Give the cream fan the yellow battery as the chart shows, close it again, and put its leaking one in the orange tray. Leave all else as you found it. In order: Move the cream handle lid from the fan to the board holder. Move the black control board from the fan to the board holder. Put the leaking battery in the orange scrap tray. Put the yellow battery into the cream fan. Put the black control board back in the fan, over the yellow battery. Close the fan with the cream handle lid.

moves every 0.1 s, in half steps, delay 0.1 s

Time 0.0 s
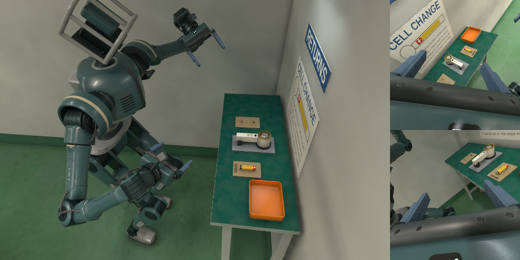C543 R474669405547531583581523446110e387694367 L510626495552548429416543467110e485653587

hold
B504498502
B514493506
B527487511
B539481516
B548477520
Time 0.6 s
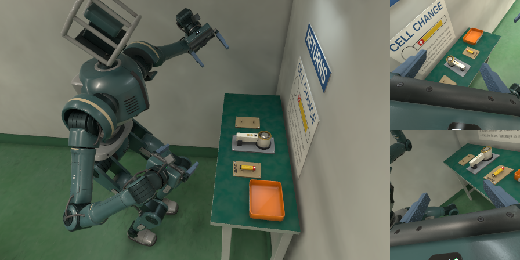C543 R481669401545531584582523447110e393694362 L515625492554548430417543465110e488653584

B554474523
B556474523
B553475522
B547478519
B536483515
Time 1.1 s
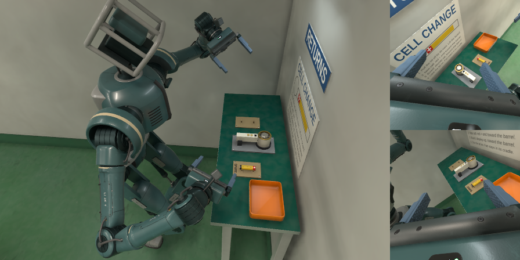C543 R511669386538531587586523454110e426694342 L537626480559548435420543459110e502653570

B523489510
B510495505
hold
hold
hold
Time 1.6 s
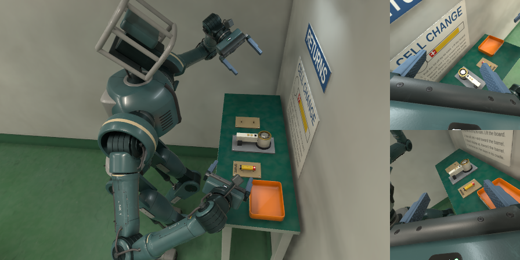C543 R520669383536531588587523457110e439694334 L544626477561548437421543457110e508653565

hold
hold
hold
R511506517500498498491 L516508496499492506489
R524514535497496496471 L533518491498482512473
R539524557497492494500 L542532485498476516500
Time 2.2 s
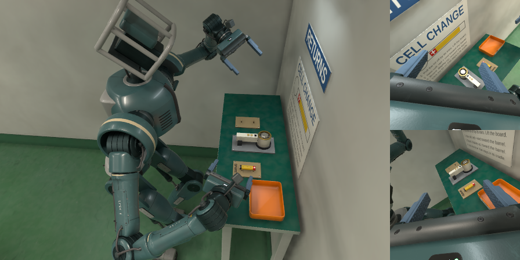C543 R521670385535531588588522457104e440694334 L546627477562549439421540453100e509652564

R547528572497490492462 L540544482499472518471
R553532581497490492500 L535554478497470519500
R555532583497490492461 L529562475497470519474
R555532581497488490500 L520568473497470521500
R555532583495488491473 L516574471499470520480
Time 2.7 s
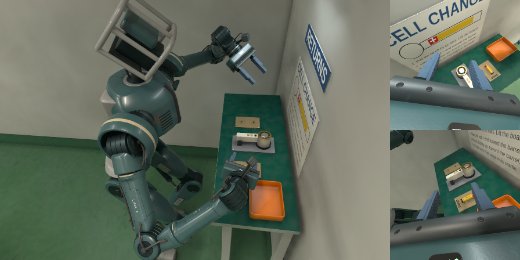C543 R534677405529531590593515465059e454698341 L556640471566559454430526433055e517654556

R555534583495490491500e565516555 L510578472499470520500
R555534583497490490500 L504582473497470521500
R553532581497490492500 L496584476497470519500
R553532581497490492500 L489586479499470520500
R555532581497490490500 L483586484497470521500e509518476
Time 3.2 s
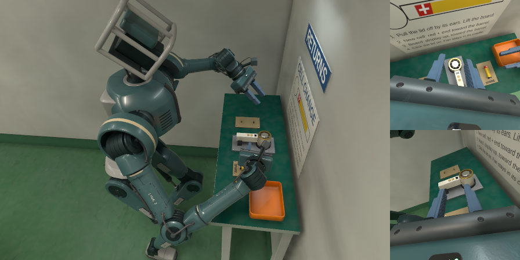C543 R548686427522533592597506475037e472701354 L557662464564571471448513416039e523661545

R554532579497490490500 L478586487497470521500e508500485
R552530575495490493500 L472584492497470519500e506502487
R547528570495492493500 L469582495497470521500e506508485
R534522551497494494500 L466578501497470521500e503502493
R521514531 L464570505499472518500e503496495
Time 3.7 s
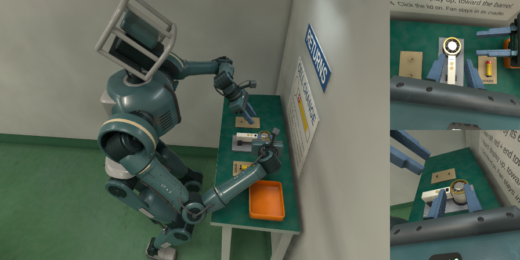C543 R561694447515534593599498484037e486699369 L550684461556582486472503404039e525664540

R510506513500500498500 L468552505498480514500e501498496
R505502503 L477532506500488510500e500506498
L487514506499494506500e496510501
Le498504500
L500500500500500500500
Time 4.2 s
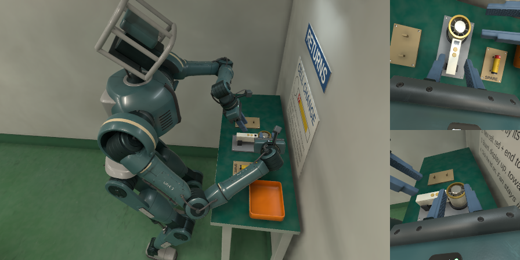C543 R563695450515534593599497485037e489698373 L544694463549587492485500401039e525665539

hold
R500500502 L500502500
R502508514 L506514499
R504518526 L514530498
R505528534 L520546497
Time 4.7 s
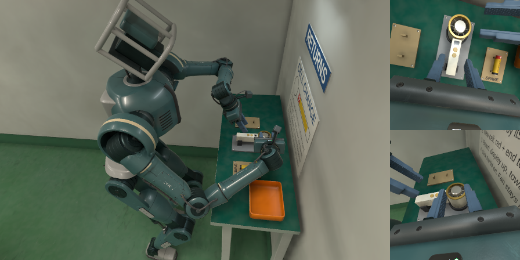C543 R564696451515534593599497485037e489698374 L545696462549587492485500401039e525665539

R507534533 L520554497
R505532521 L514550498
R501528508 L506538499
R500526500 L502526500
R500524498 L500516500
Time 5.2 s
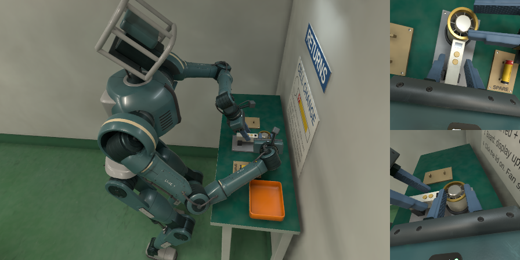C543 R565703457515534593599497485037e489700378 L549708462549587493485500401039e523670540

R499532496 L500508500
R499536496
R499538496 L502502500
L502502500500500500460
hold
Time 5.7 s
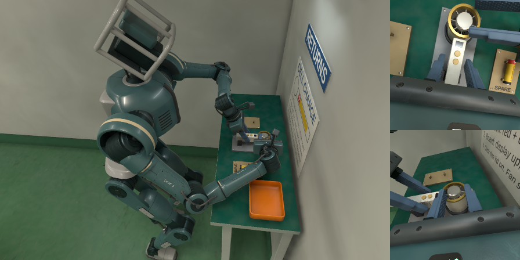C543 R565703457516531594599497485037e488700379 L548710462550586493485500401039e522671541

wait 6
L506502499
hold
hold
L504498501
L502494502
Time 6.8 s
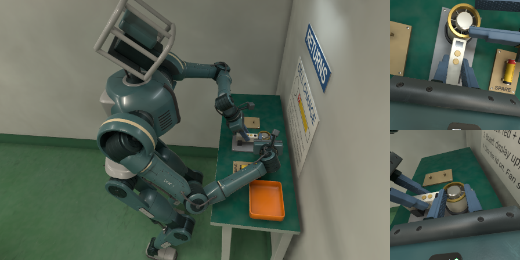C543 R565703457516530594599497485037e488701379 L548710462550586493485500401024e522671540

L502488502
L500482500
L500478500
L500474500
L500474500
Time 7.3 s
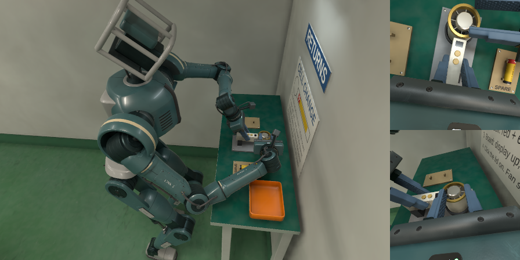C543 R565703457515530594599498485037e488701379 L548709462548587493484501401024e523671540

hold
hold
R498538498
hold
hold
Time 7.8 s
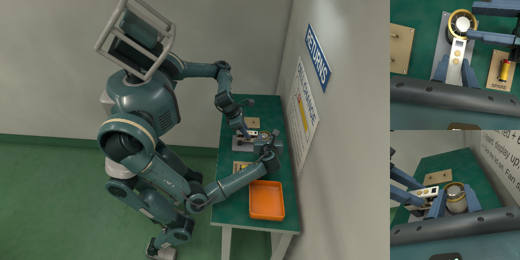C543 R565703457516530594599497484037e488700379 L548705462550586492485500401026e523670540

L504504499
hold
L502504500
hold
hold
L503486504
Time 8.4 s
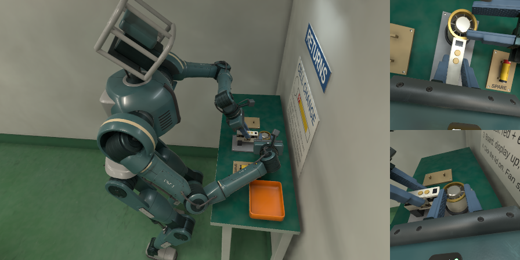C543 R565703457516530594599497484037e488701379 L548706462550586493485500401024e523670540

L504472512
L510478541
L515496571
L515518585
L514534581
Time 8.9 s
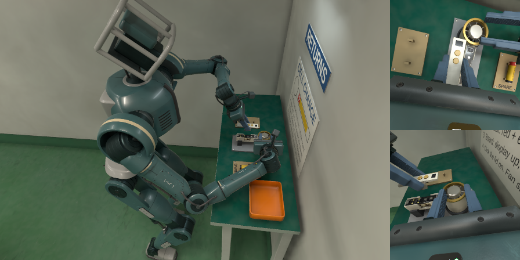C543 R565703457516530594599497484037e488701379 L550702472550586492485500401024e519667548

L510556553
L506568523e475508522
L503562506
L502544502
L502528500
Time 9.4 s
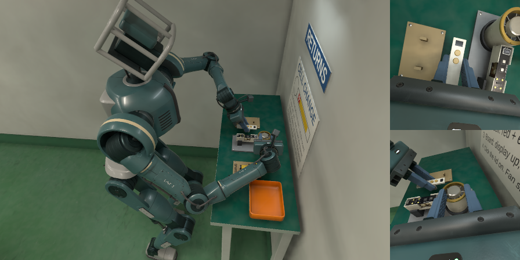C543 R565703457516530594599497484037e488701379 L551716482550586493485500401024e509667560

L504520499
L502512500
L502506500500500502510
L502506500500500502508
hold
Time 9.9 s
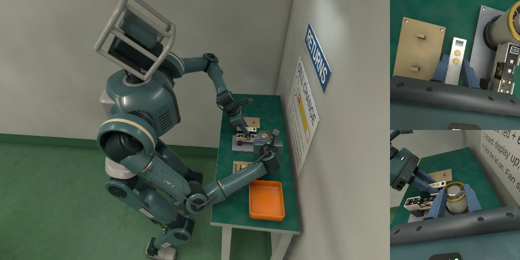C543 R565703457516530594599497484037e488700379 L551719482550586493485500401031e509669559

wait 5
L502500502
hold
hold
hold
L502478500
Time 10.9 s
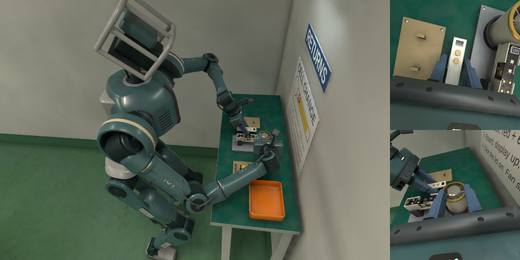C543 R565703457516530594599497484037e488701379 L551719482550586493485500401032e509669559

L501452496500500502497
L499430478
L493424455
L487438429501500504500
L483462416501500506500
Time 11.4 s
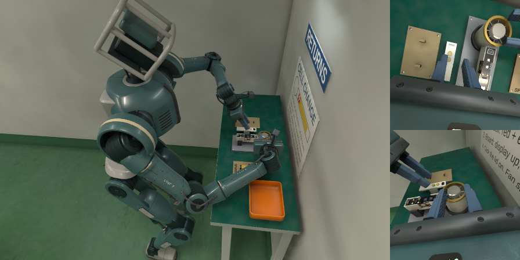C543 R565703457516530594599497484037e488701379 L550706477549587493485500401029e514666556

L487482431e547502426
L491490455500500502500
L497496480
hold
L504502499
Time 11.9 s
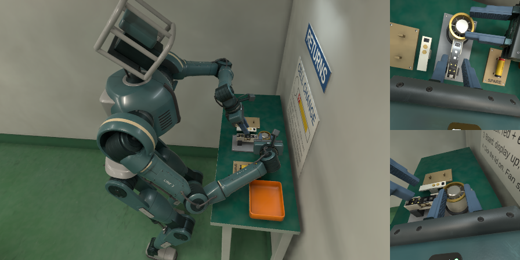C543 R565703457516530594599497484037e488700379 L546699462547588493485500401029e525666540

hold
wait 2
L506518499
L510532498500502502500
L510538498
L508534499
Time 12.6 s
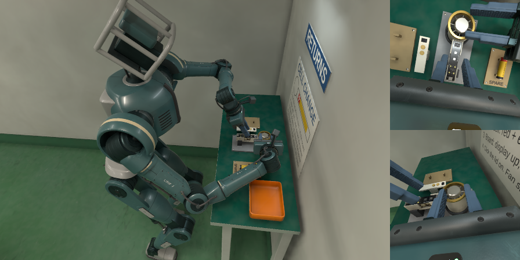C543 R565703457516530594599497484037e488700379 L548703462546588493484500401029e524668540

L504528499
L504518501
L502510502
hold
hold
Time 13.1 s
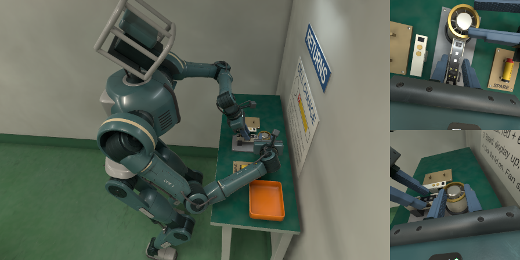C543 R565703457516530594599497484037e488700379 L548708462546588493484500401029e523670540

L502502500500500500470
hold
hold
hold
hold
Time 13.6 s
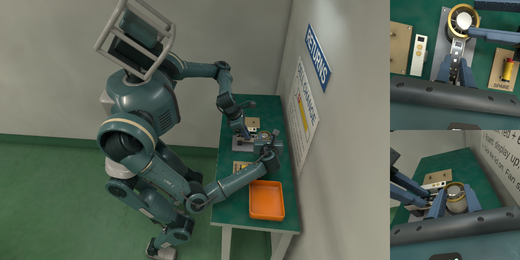C543 R565703457516530594599497484037e488700379 L548708462547588493484500401018e523670540

hold
L504484501
L505468509
L510470537
L517484570
L520498592
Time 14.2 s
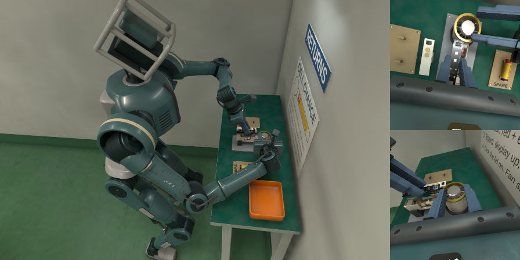C543 R565703457516530594599497484037e488700379 L549703467547588493484500401018e522667543

L522506602
L522510604
L521514600
L519534582
L513554559
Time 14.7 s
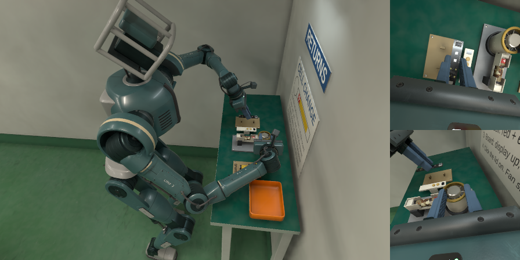C543 R565703457516530594599497484036e488700379 L554704493547588493484500401018e504660566

L507556531
L504544512
L502532500
L502524498
hold
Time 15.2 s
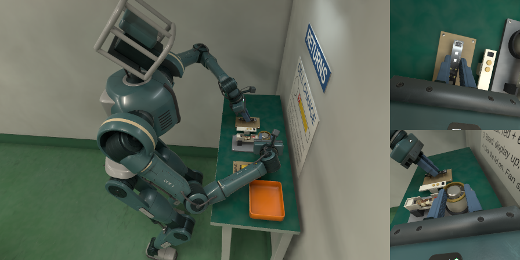C543 R565703457516530594599497484037e488700379 L555716499547588493484500401018e498660571

L504504501498500502511
hold
hold
L502504500
hold
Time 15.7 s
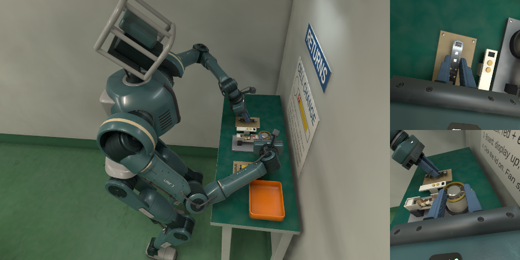C543 R565703457516530594599497484037e488700379 L555716499546588492484500401018e497660571

hold
hold
hold
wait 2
L502482500
L501460496
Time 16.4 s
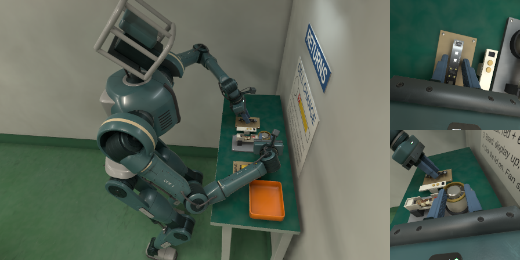C543 R565703457516530594599497484037e488700379 L555716499546589492484500401029e498660571

L499444480501500506500e526484486
L496442460502500516500
L492458436506500525500
L488478419507500531500
L484488407505500536500
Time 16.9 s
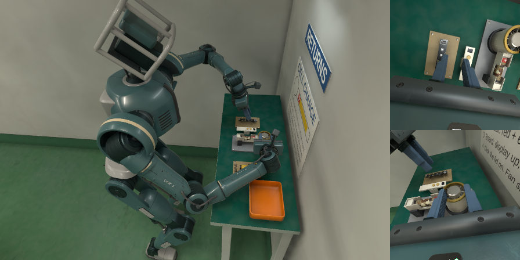C543 R565703457516530594599497484037e488700379 L553703489534594494484500401029e507659565

L484492407505498536500
L484492411505500534500
L485494417505500532500e555490411
L489496439504500524500e539476435
L496496462502500514500
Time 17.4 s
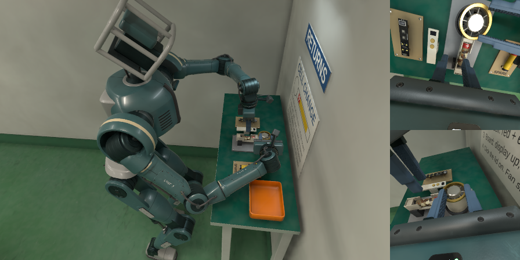C543 R565703457516530594599497484037e488700379 L548700467507600499484500401029e527661539

L499500482501500508500
hold
hold
hold
L504520501
L504540499
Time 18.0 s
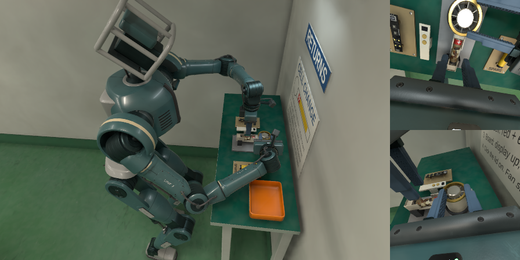C543 R565703457516530594599497484037e488700379 L547700462500600500484500401029e530659533

L504550499
L502548500
L502536502
L502524502
L504512501
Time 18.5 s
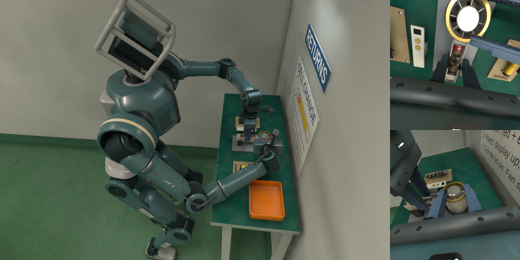C543 R565703457516530594599497484037e488700379 L548710462500600500484500401029e528664534

hold
hold
L502502500498500500471
hold
L502502500500500500500
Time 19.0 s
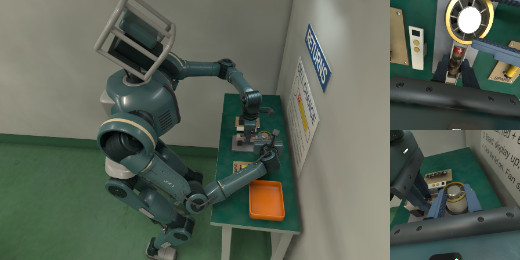C543 R565703457516530594599497484037e488700379 L548711462500600500484499401022e528664534

hold
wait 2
L502494500
L502484500
L502476500
L504472499
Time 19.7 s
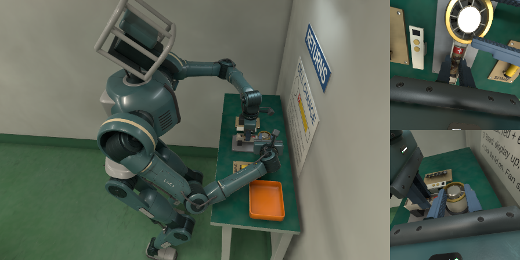C543 R565703457516530594599497484037e488700379 L548710462500600500484500401016e528664534

L504472499
L504472499
L502486502
L502500502
hold
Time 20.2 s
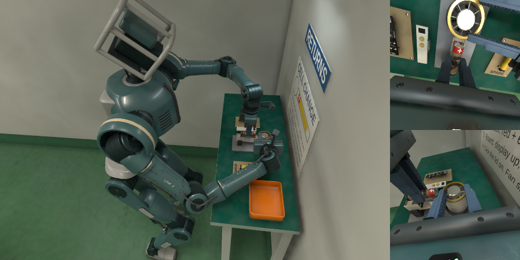C543 R565703457516530594599497484037e488700379 L548704462500600500484500401016e529661534

hold
R498516498 L502496500
R497494494 L502490500
R493462479 L502484500
R491434457e505486469 L500484498
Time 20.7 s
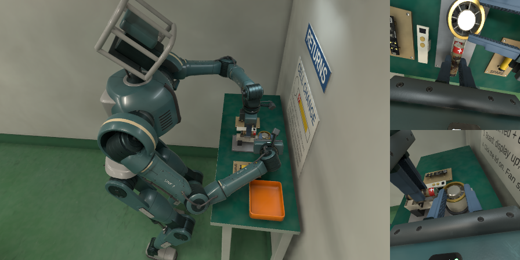C543 R565703457515533593599498485037e489700378 L548703462500600500484500401016e529661534

R487440427e495488456 L500484498
R484462407500500500505e482494446 L502484498
R478474398500500500500 L502484488498496500500
R474478399496504503524 L500488472496492499500
R471482401493512505500 L501498441491482497500
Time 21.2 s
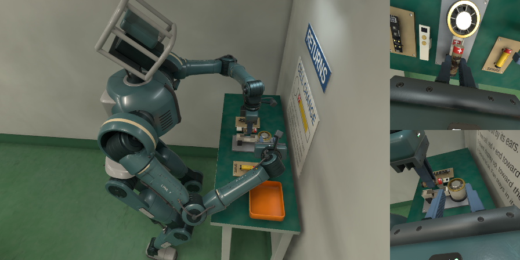C543 R561691437516534593599497484042e486698366 L548699461500600499485499401016e530659533

R467484400491518505531 L505506412487474496500
R464486398489522508500e441496434 L506510396485470496500
R462488399489522508533e440492438 L506510392483468496500
R461490401487522508500e440486438 L506510392483466495500
R461490401487522508524 L508510392483466495500
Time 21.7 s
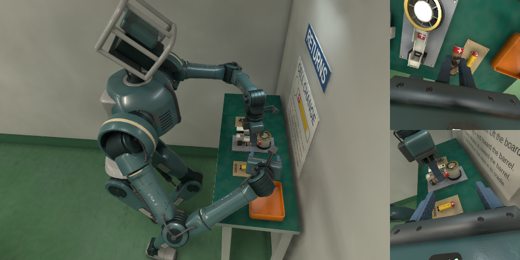C543 R552686410528544585595501468087e472696348 L549699439504599489508488401016e534661517

R461488401489522506500 L507510390483468495500
R461488401489522506500 L507510390483468496500
R460488399487522508500 L505510390483466496500
R461488401487522508500e437468459 L508508394483466495500
R461488401489522508500 L509508400483470495500
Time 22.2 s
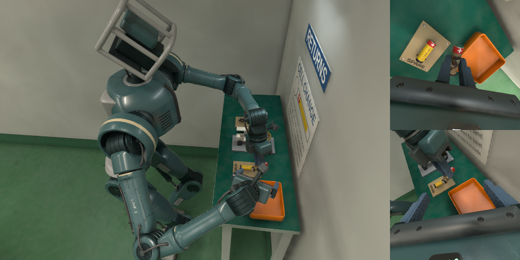C543 R542683384542555572586502449110e455689332 L551702410512597477536474411016e533664495

R461488401489522508500 L508508408485472496500
R463488404489520506500 L506506430489478496500
R465490414489518506500 L503502455491486497500
R474492437493514505500 L503500481
R484496460494510503500
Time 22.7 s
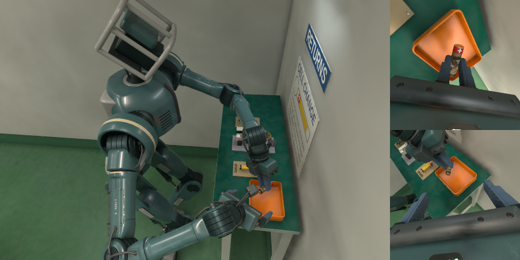C543 R533680360550564558576500435110e438679324 L553704390521593471553464423016e529664479

R493500481e494500501
L500500500
hold
hold
hold
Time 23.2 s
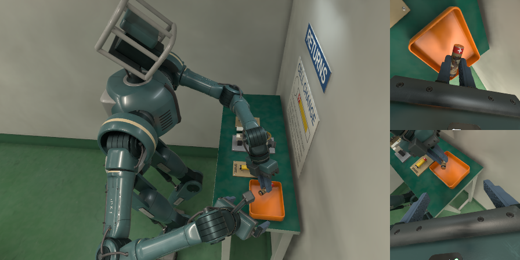C543 R529679353552567553572500430110e435678324 L553704388521593469554463425016e529664478

hold
L498500500
hold
L498500500
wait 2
L502514500
L502530500
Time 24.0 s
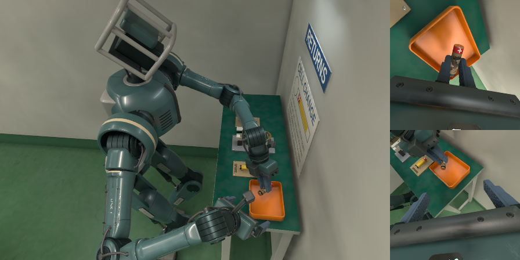C543 R529679353552567553572500430110e435678324 L553704388521593469554463425016e529664478

L502546500
L502550500
L500544502
L500532500
L500520500
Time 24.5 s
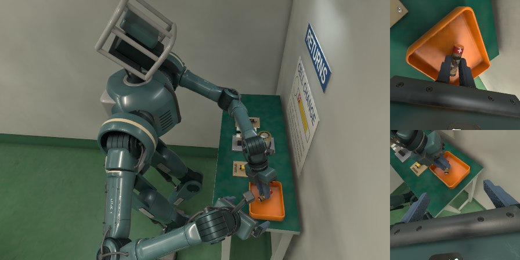C543 R530679353552567553572500430110e435678324 L553715388521593469554463425016e527669479

L500514500
L500508500
L500504500500500500510
L500500500500500500507
hold
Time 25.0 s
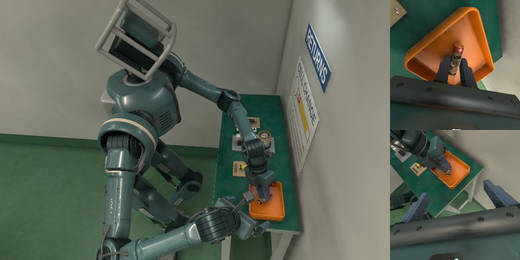C543 R529679353552567553572500430110e435678324 L553718388522593469554463425025e526671479

hold
hold
hold
L495478507
L488454516
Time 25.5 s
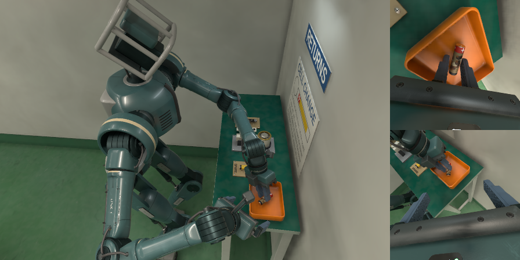C543 R529679353552567553572500430110e435678324 L553718388521593469554463425023e526671479

R500498500 L484442531504506499500
L482446541508512501504
L483464545510522502500
L485484545515530504503
L487496547517534505500
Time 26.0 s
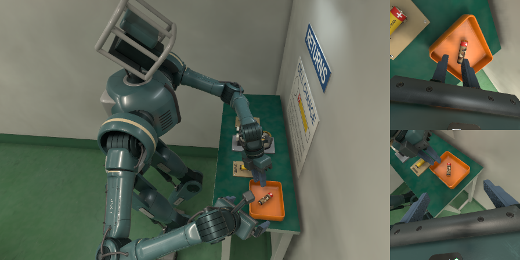C543 R529679353552567553572500430110e436678324 L549705398518595473545467417030e530666485

L489500548519536505500
L489500550517536505500
L489500550517534504500
L489500550517534504500
L487500550519534505503
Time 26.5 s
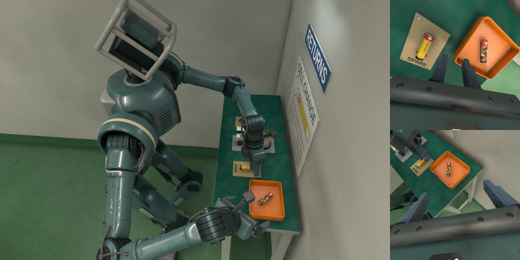C543 R530679353552567553572500430110e436678324 L546705411507598484517483403030e533663492

L489498550519534505500
L489498548517534504500
L491500544515528504500
L491500536513524504500
L497500521
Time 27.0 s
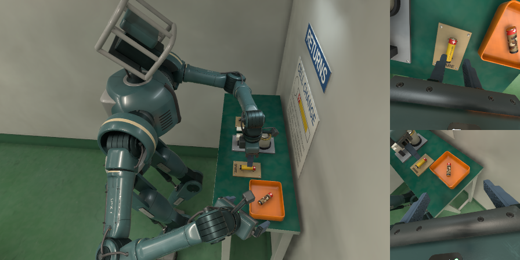C543 R530679353552567553572500430110e436678324 L543705423501600498488498401033e534661498

L499500506502504500500
L500500500
hold
L500502500500500500497
L500514500
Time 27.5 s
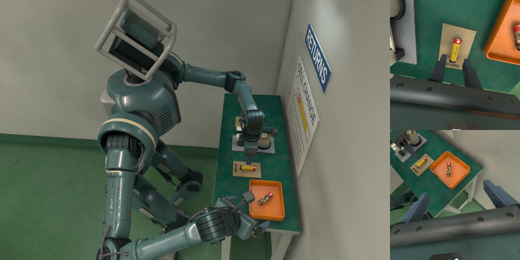C543 R530679353552567553572500430110e435678324 L542704425500600500484500401033e534660499

L500528500
L500540500500498500500
L500546500
L502542500
L500534500
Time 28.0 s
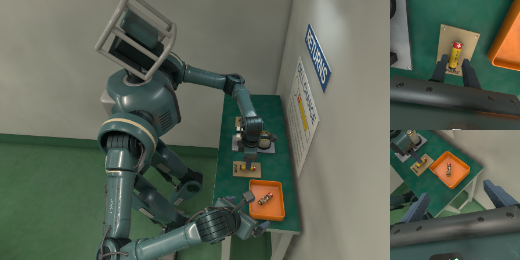C543 R530679353552567553572500430110e436678324 L543712425500600500485500401030e534664499

L500524500
L500514500
L500506500
hold
L500500500500500500470
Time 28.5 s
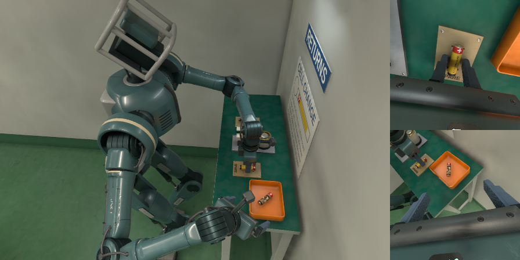C543 R530679353552567553572500430110e436678324 L543718425500600500485500401030e533666499

hold
hold
hold
hold
hold
L500476500
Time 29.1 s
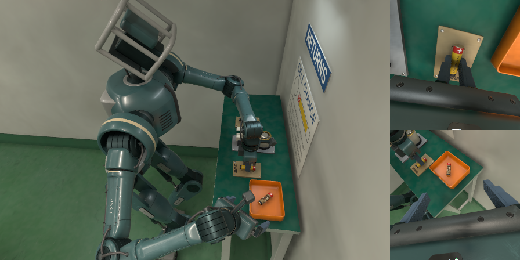C543 R530679353552567553572500430110e436678324 L543718425500600500485500401016e533666499

L500448502
L502422514
L505414532
L510438565
L512472595
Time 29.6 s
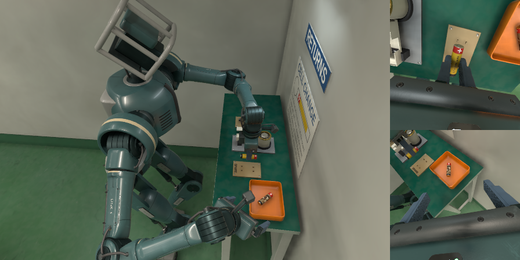C543 R530679353552567553572500430110e436678324 L543702429501600500485500401016e535660502

L515494611500500502500
L513500611
L511502599502502502500
L511504583
L508512551
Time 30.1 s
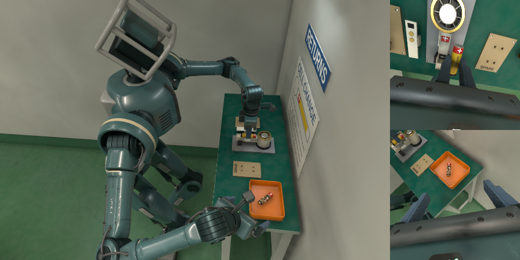C543 R530679353552567553572500430110e435678324 L547700457500600500484500401016e532658527

L504520526
L501516508
hold
hold
L500508500
L500516500
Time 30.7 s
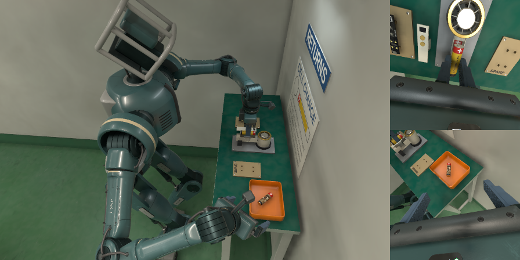C543 R530679353552567553572500430110e435678324 L547703462500600500484500401016e529659534

L500524500
L500526500
L500524500
L500522498
L500524500
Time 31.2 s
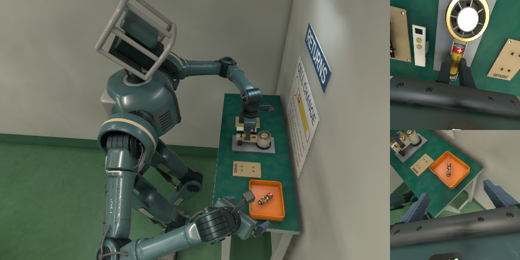C543 R529679353552567553572499430110e436678324 L548708462500600500484500401016e529662534

R502502500500500502500 L498528500
L498528502
L498526502
hold
L498522502
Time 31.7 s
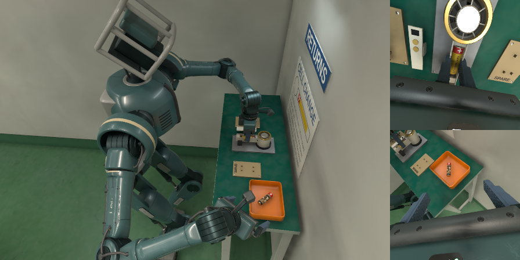C543 R529679353552567553572500430110e436678324 L548711462500600500484500401016e528663534

hold
hold
L498512502
L500504502500500502510
L500502502
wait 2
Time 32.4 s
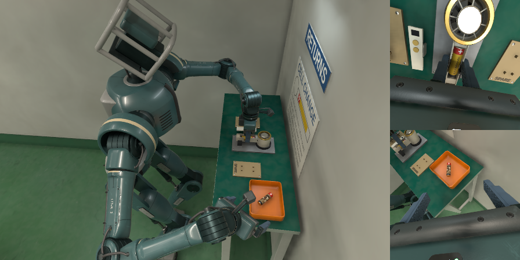C543 R530679353552567553572500430110e436678324 L548712462500600500484500401026e528663534

L500496500
L500480500
L501464504500500498500
L504462526498500490500
L508470551497500480503
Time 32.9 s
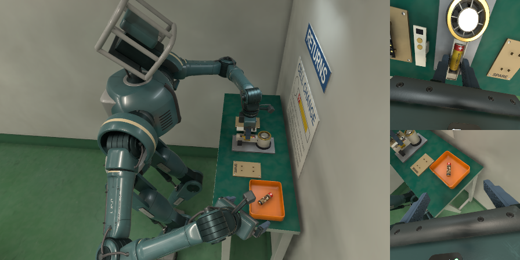C543 R530679353552567553572500430110e436678324 L548708462500600500484500401026e529662535

L513486575496500472500
L515502585495500468500
L514512589493500469500
L513512587493500469500
L513510585495500468500
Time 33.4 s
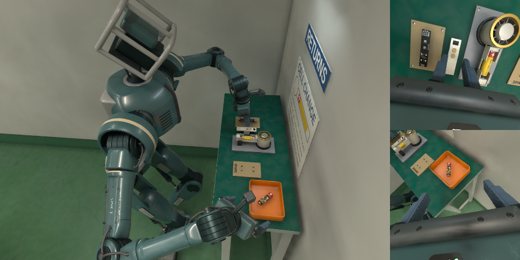C543 R530679353552567553572500430110e436678324 L551705484527596495484499401029e516659555

L512508577495500470500
L509506557497500478500
L505504536498500486500
L502502516
L501500506
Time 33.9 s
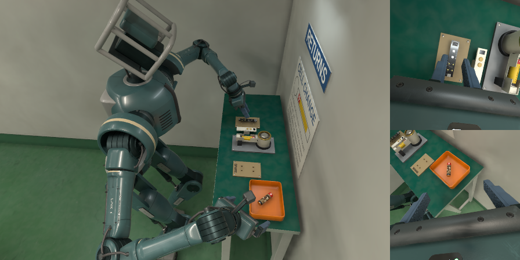C543 R530679353552567553572500430110e436678324 L553707498546589492484500401029e498655571

hold
hold
L506516499
L510532498
R500500500 L508538499
L504536499
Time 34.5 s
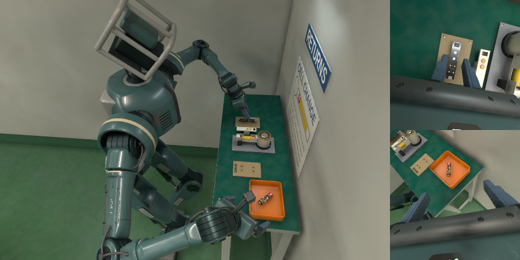C543 R530679353552567553572500430110e436678324 L554709499546588492484500401029e498656571

L500528500
L500518500
hold
L500502500
hold
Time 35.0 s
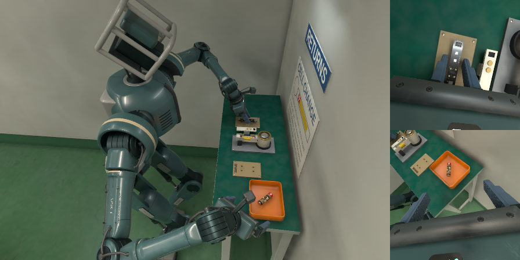C543 R530679353552567553572500430110e436678324 L555716499546588492484500401029e498658571

L500500500500500500470
hold
hold
hold
hold
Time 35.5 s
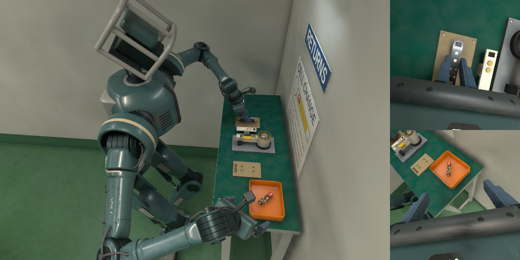C543 R530679353552567553572500430110e436678324 L555716499546588492484500401018e498658571

hold
L500478500
L499452496
L496434476
L490432451e542494473
L484456423e567508447
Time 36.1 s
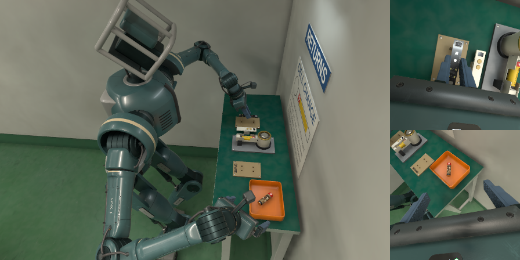C543 R530679353552567553572500430110e436678324 L554706496546588492484500401018e500656570

L481484404502500500500e580524429
L478500392e585532408
L480500394e576530403
L482502410e558524414
L485506429e540518429
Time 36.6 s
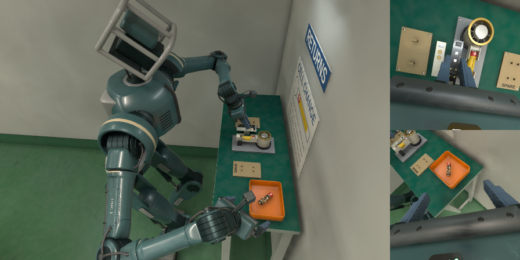C543 R530679353552567553572500430110e436678323 L550702473546588493484501401018e519662551

L491514457
L495518481
L497512494
L500504500
hold
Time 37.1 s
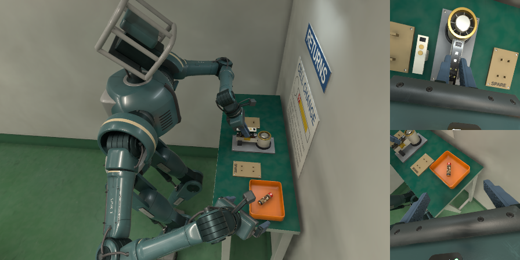C543 R530679353552567553572500430110e436678324 L547705462546588493484500401018e525665540

hold
L500506500501500504500
L500510500501498508500
L500510500
L500508500
L502504500
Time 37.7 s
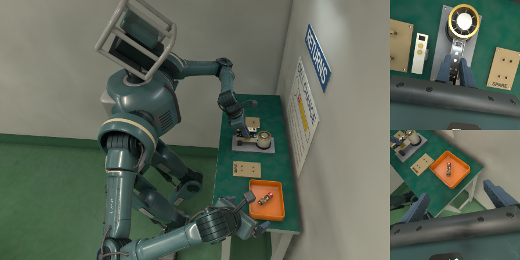C543 R530679353552567553572500430110e436678324 L547707462543590494485500401018e525666540

L504502499
L504504499500500498500
L502504500499500494500
L500504500499500494500
L498504500499500496500
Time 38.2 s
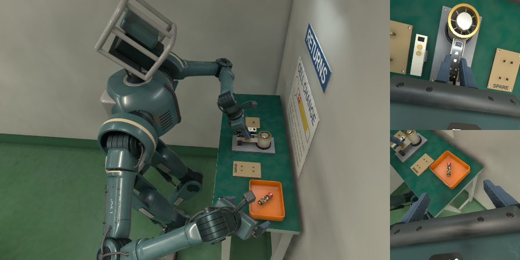C543 R530679353552567553572500430110e436678324 L548708462545589494485500401018e524666540

hold
hold
L500502500500500500500
hold
L500502500500500498510
hold
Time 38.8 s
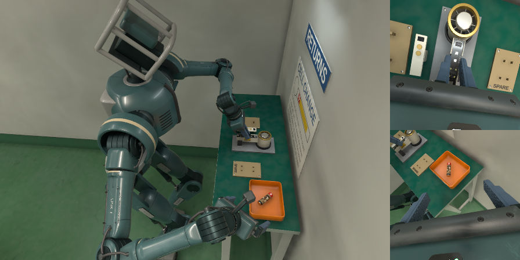C543 R530679353552567553572500430110e436678324 L548708462546588493485500401018e524667540

L500502500500500500500
L500500500
L500496500
L500482502
L501468508500500500506
L503472536500500498500
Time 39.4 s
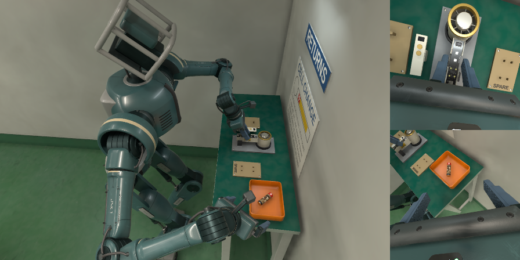C543 R530679353552567553572500430110e436678324 L548707462546588493485500401028e524666541

L506488566499500496500
L506506580499500496500
L506514576499500496500
L504514556
L503510534
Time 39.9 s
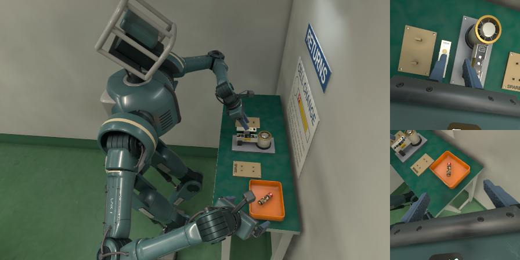C543 R530679353552567553572500430110e436678324 L549705478549587493485500401034e515662556

L502504516
hold
hold
L500500500
L500504500
L506520499
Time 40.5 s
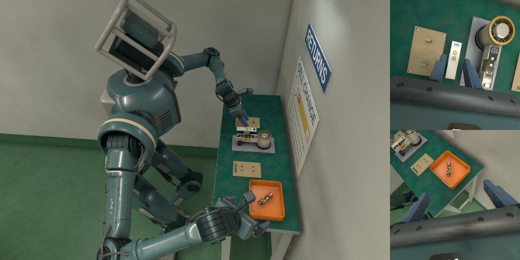C543 R530679353552567553572500430110e436678324 L550706482549587493485500401034e511661560

L512538498
L510548498e499512496
L504546499
L502534500500500498500
L500524500
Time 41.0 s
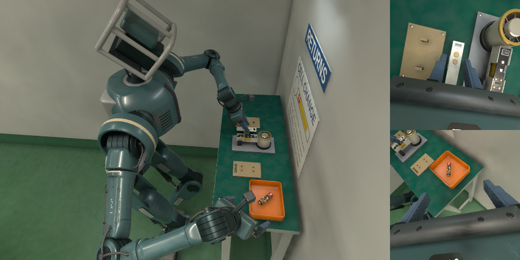C543 R530679353552567553572500430110e436678324 L551715482549587493485500401034e511664560

L500512500
hold
hold
L500500500500500500466
hold
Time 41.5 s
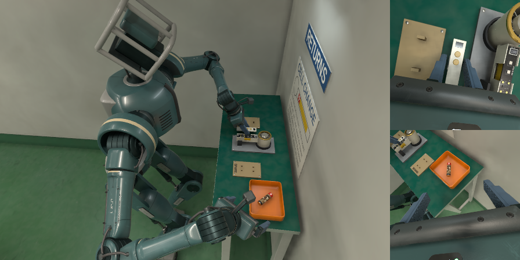C543 R530679353552567553572500430110e436678324 L552718482550586493485500401034e510665560

hold
hold
hold
hold
L500480498
L500458498
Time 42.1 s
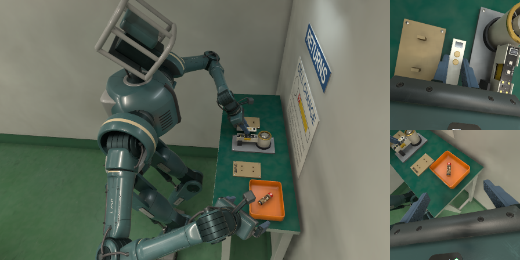C543 R530679353552567553572500430110e436678324 L552718482550586493485500401024e510666560

L499432494
L498418484498500500500
L492436451492500501500
L490466423488500502500e547502448
L489488417486500502500
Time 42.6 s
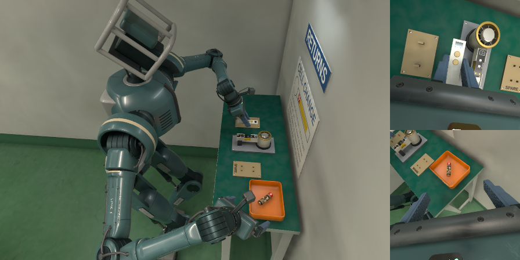C543 R530679353552567553572500430110e436678324 L550702475549586489485496401024e514661557

L490500433488500502500
L494510460
L497514482
L499512494
hold
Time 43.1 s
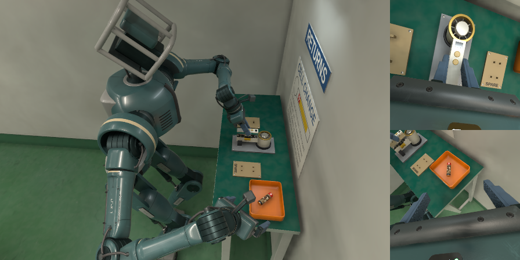C543 R530679353552567553572500430110e436678324 L549703462549586484485490402024e522665546

hold
hold
L500504500
L502506500
L502508500
L500508500
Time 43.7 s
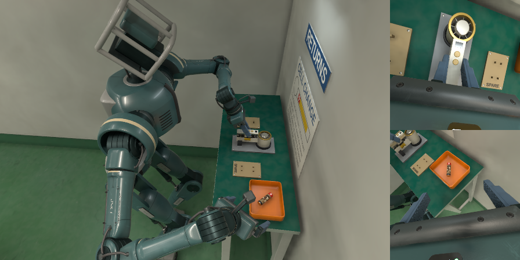C543 R530679353552567553572500430110e436678324 L549704462549586484485490402024e522665546

L500506498
L500504498
L500504498504500501500
L500506498510500498500
L500508498514500498500
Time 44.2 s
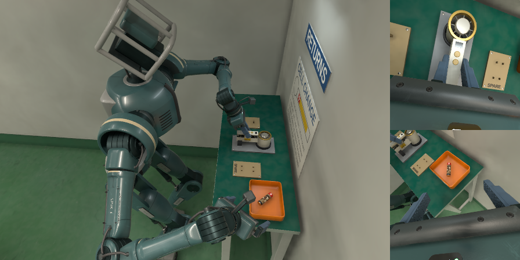C543 R530679353552567553572500430110e436678324 L549705462548586485485491402024e522666545

L500508500514500498500
L500504502510500498500
hold
hold
L500510500
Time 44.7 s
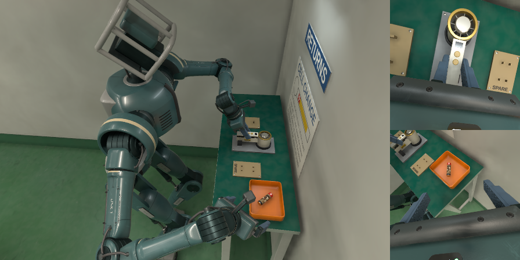C543 R530679353552567553572500430110e436678324 L549707462550587493485500401024e524666541

L500518500
L498522500
L498520500
L496526501
L494530501
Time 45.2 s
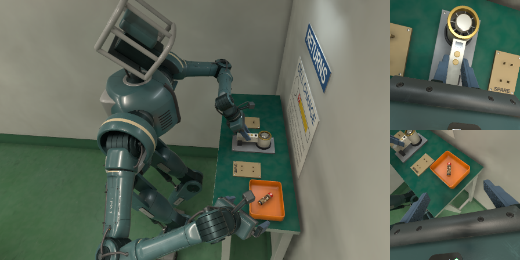C543 R529679353552567553572500430110e436678324 L549709462551586492485500401024e524668541

L494532501
hold
hold
L496520501
L498510500
L500502500
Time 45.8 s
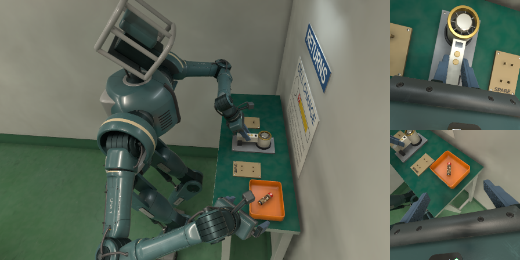C543 R529679353552567553572500430110e436678324 L549709462552585492485500401024e523668541

L500494500
hold
hold
L500498500
hold
hold
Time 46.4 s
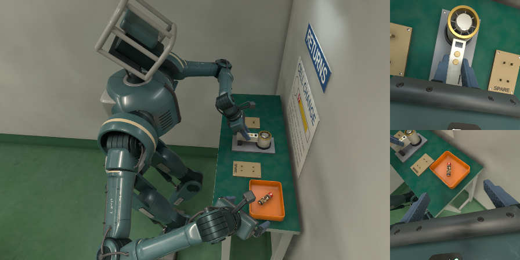C543 R530679353552567553572500430110e436678323 L549709462549587493485500401024e524668541

hold
L500502500
L500506500500500500511
L500506500
hold
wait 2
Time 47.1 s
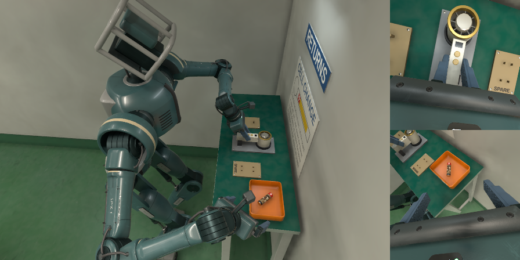C543 R529679353552567553572500430110e436678324 L549709462550586493485500401024e524668541

hold
L498498500
L496484501
L492466501500500500510
L489440506500502500500e509468505
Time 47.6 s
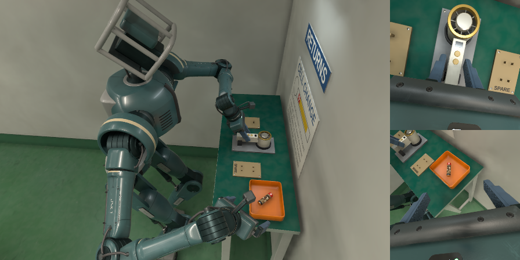C543 R530679353552567553572500430110e436678324 L549709462549587493485500401035e524668541

L489422510500504502540e510456511
L496414515501510504540
L503414520501518508535
L507420521501520508500
L507432519501516508500
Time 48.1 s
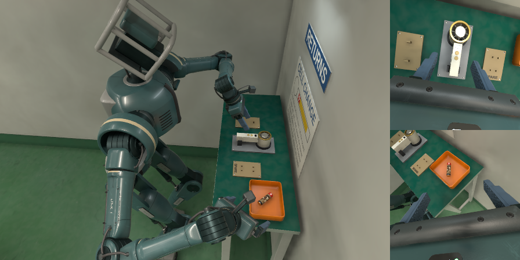C543 R530679353552567553572500430110e436678324 L547688465546588489477500403072e525657544

L506450515503512506500
L503470510502508502500
L503488504
hold
L500500500
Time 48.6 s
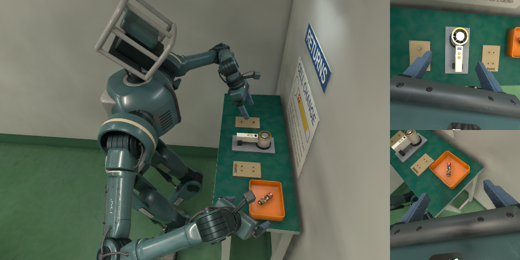C543 R530679353552567553572500430110e436678324 L548677468542590486468500405089e524651547

hold
hold
hold
hold
hold
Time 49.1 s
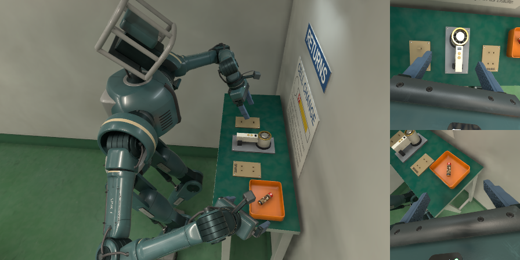C543 R530679353552567553572500430110e436678324 L548677468542590486468500405089e524651547

hold
hold
hold
hold
hold
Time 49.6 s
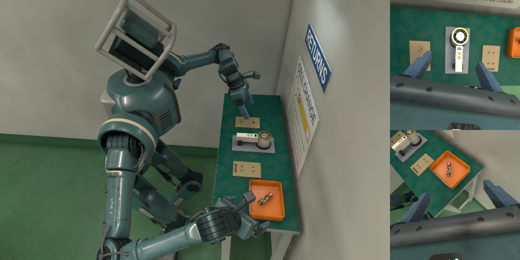C543 R530679353552567553572500430110e436678324 L548677468542590486468500405089e524651547

done
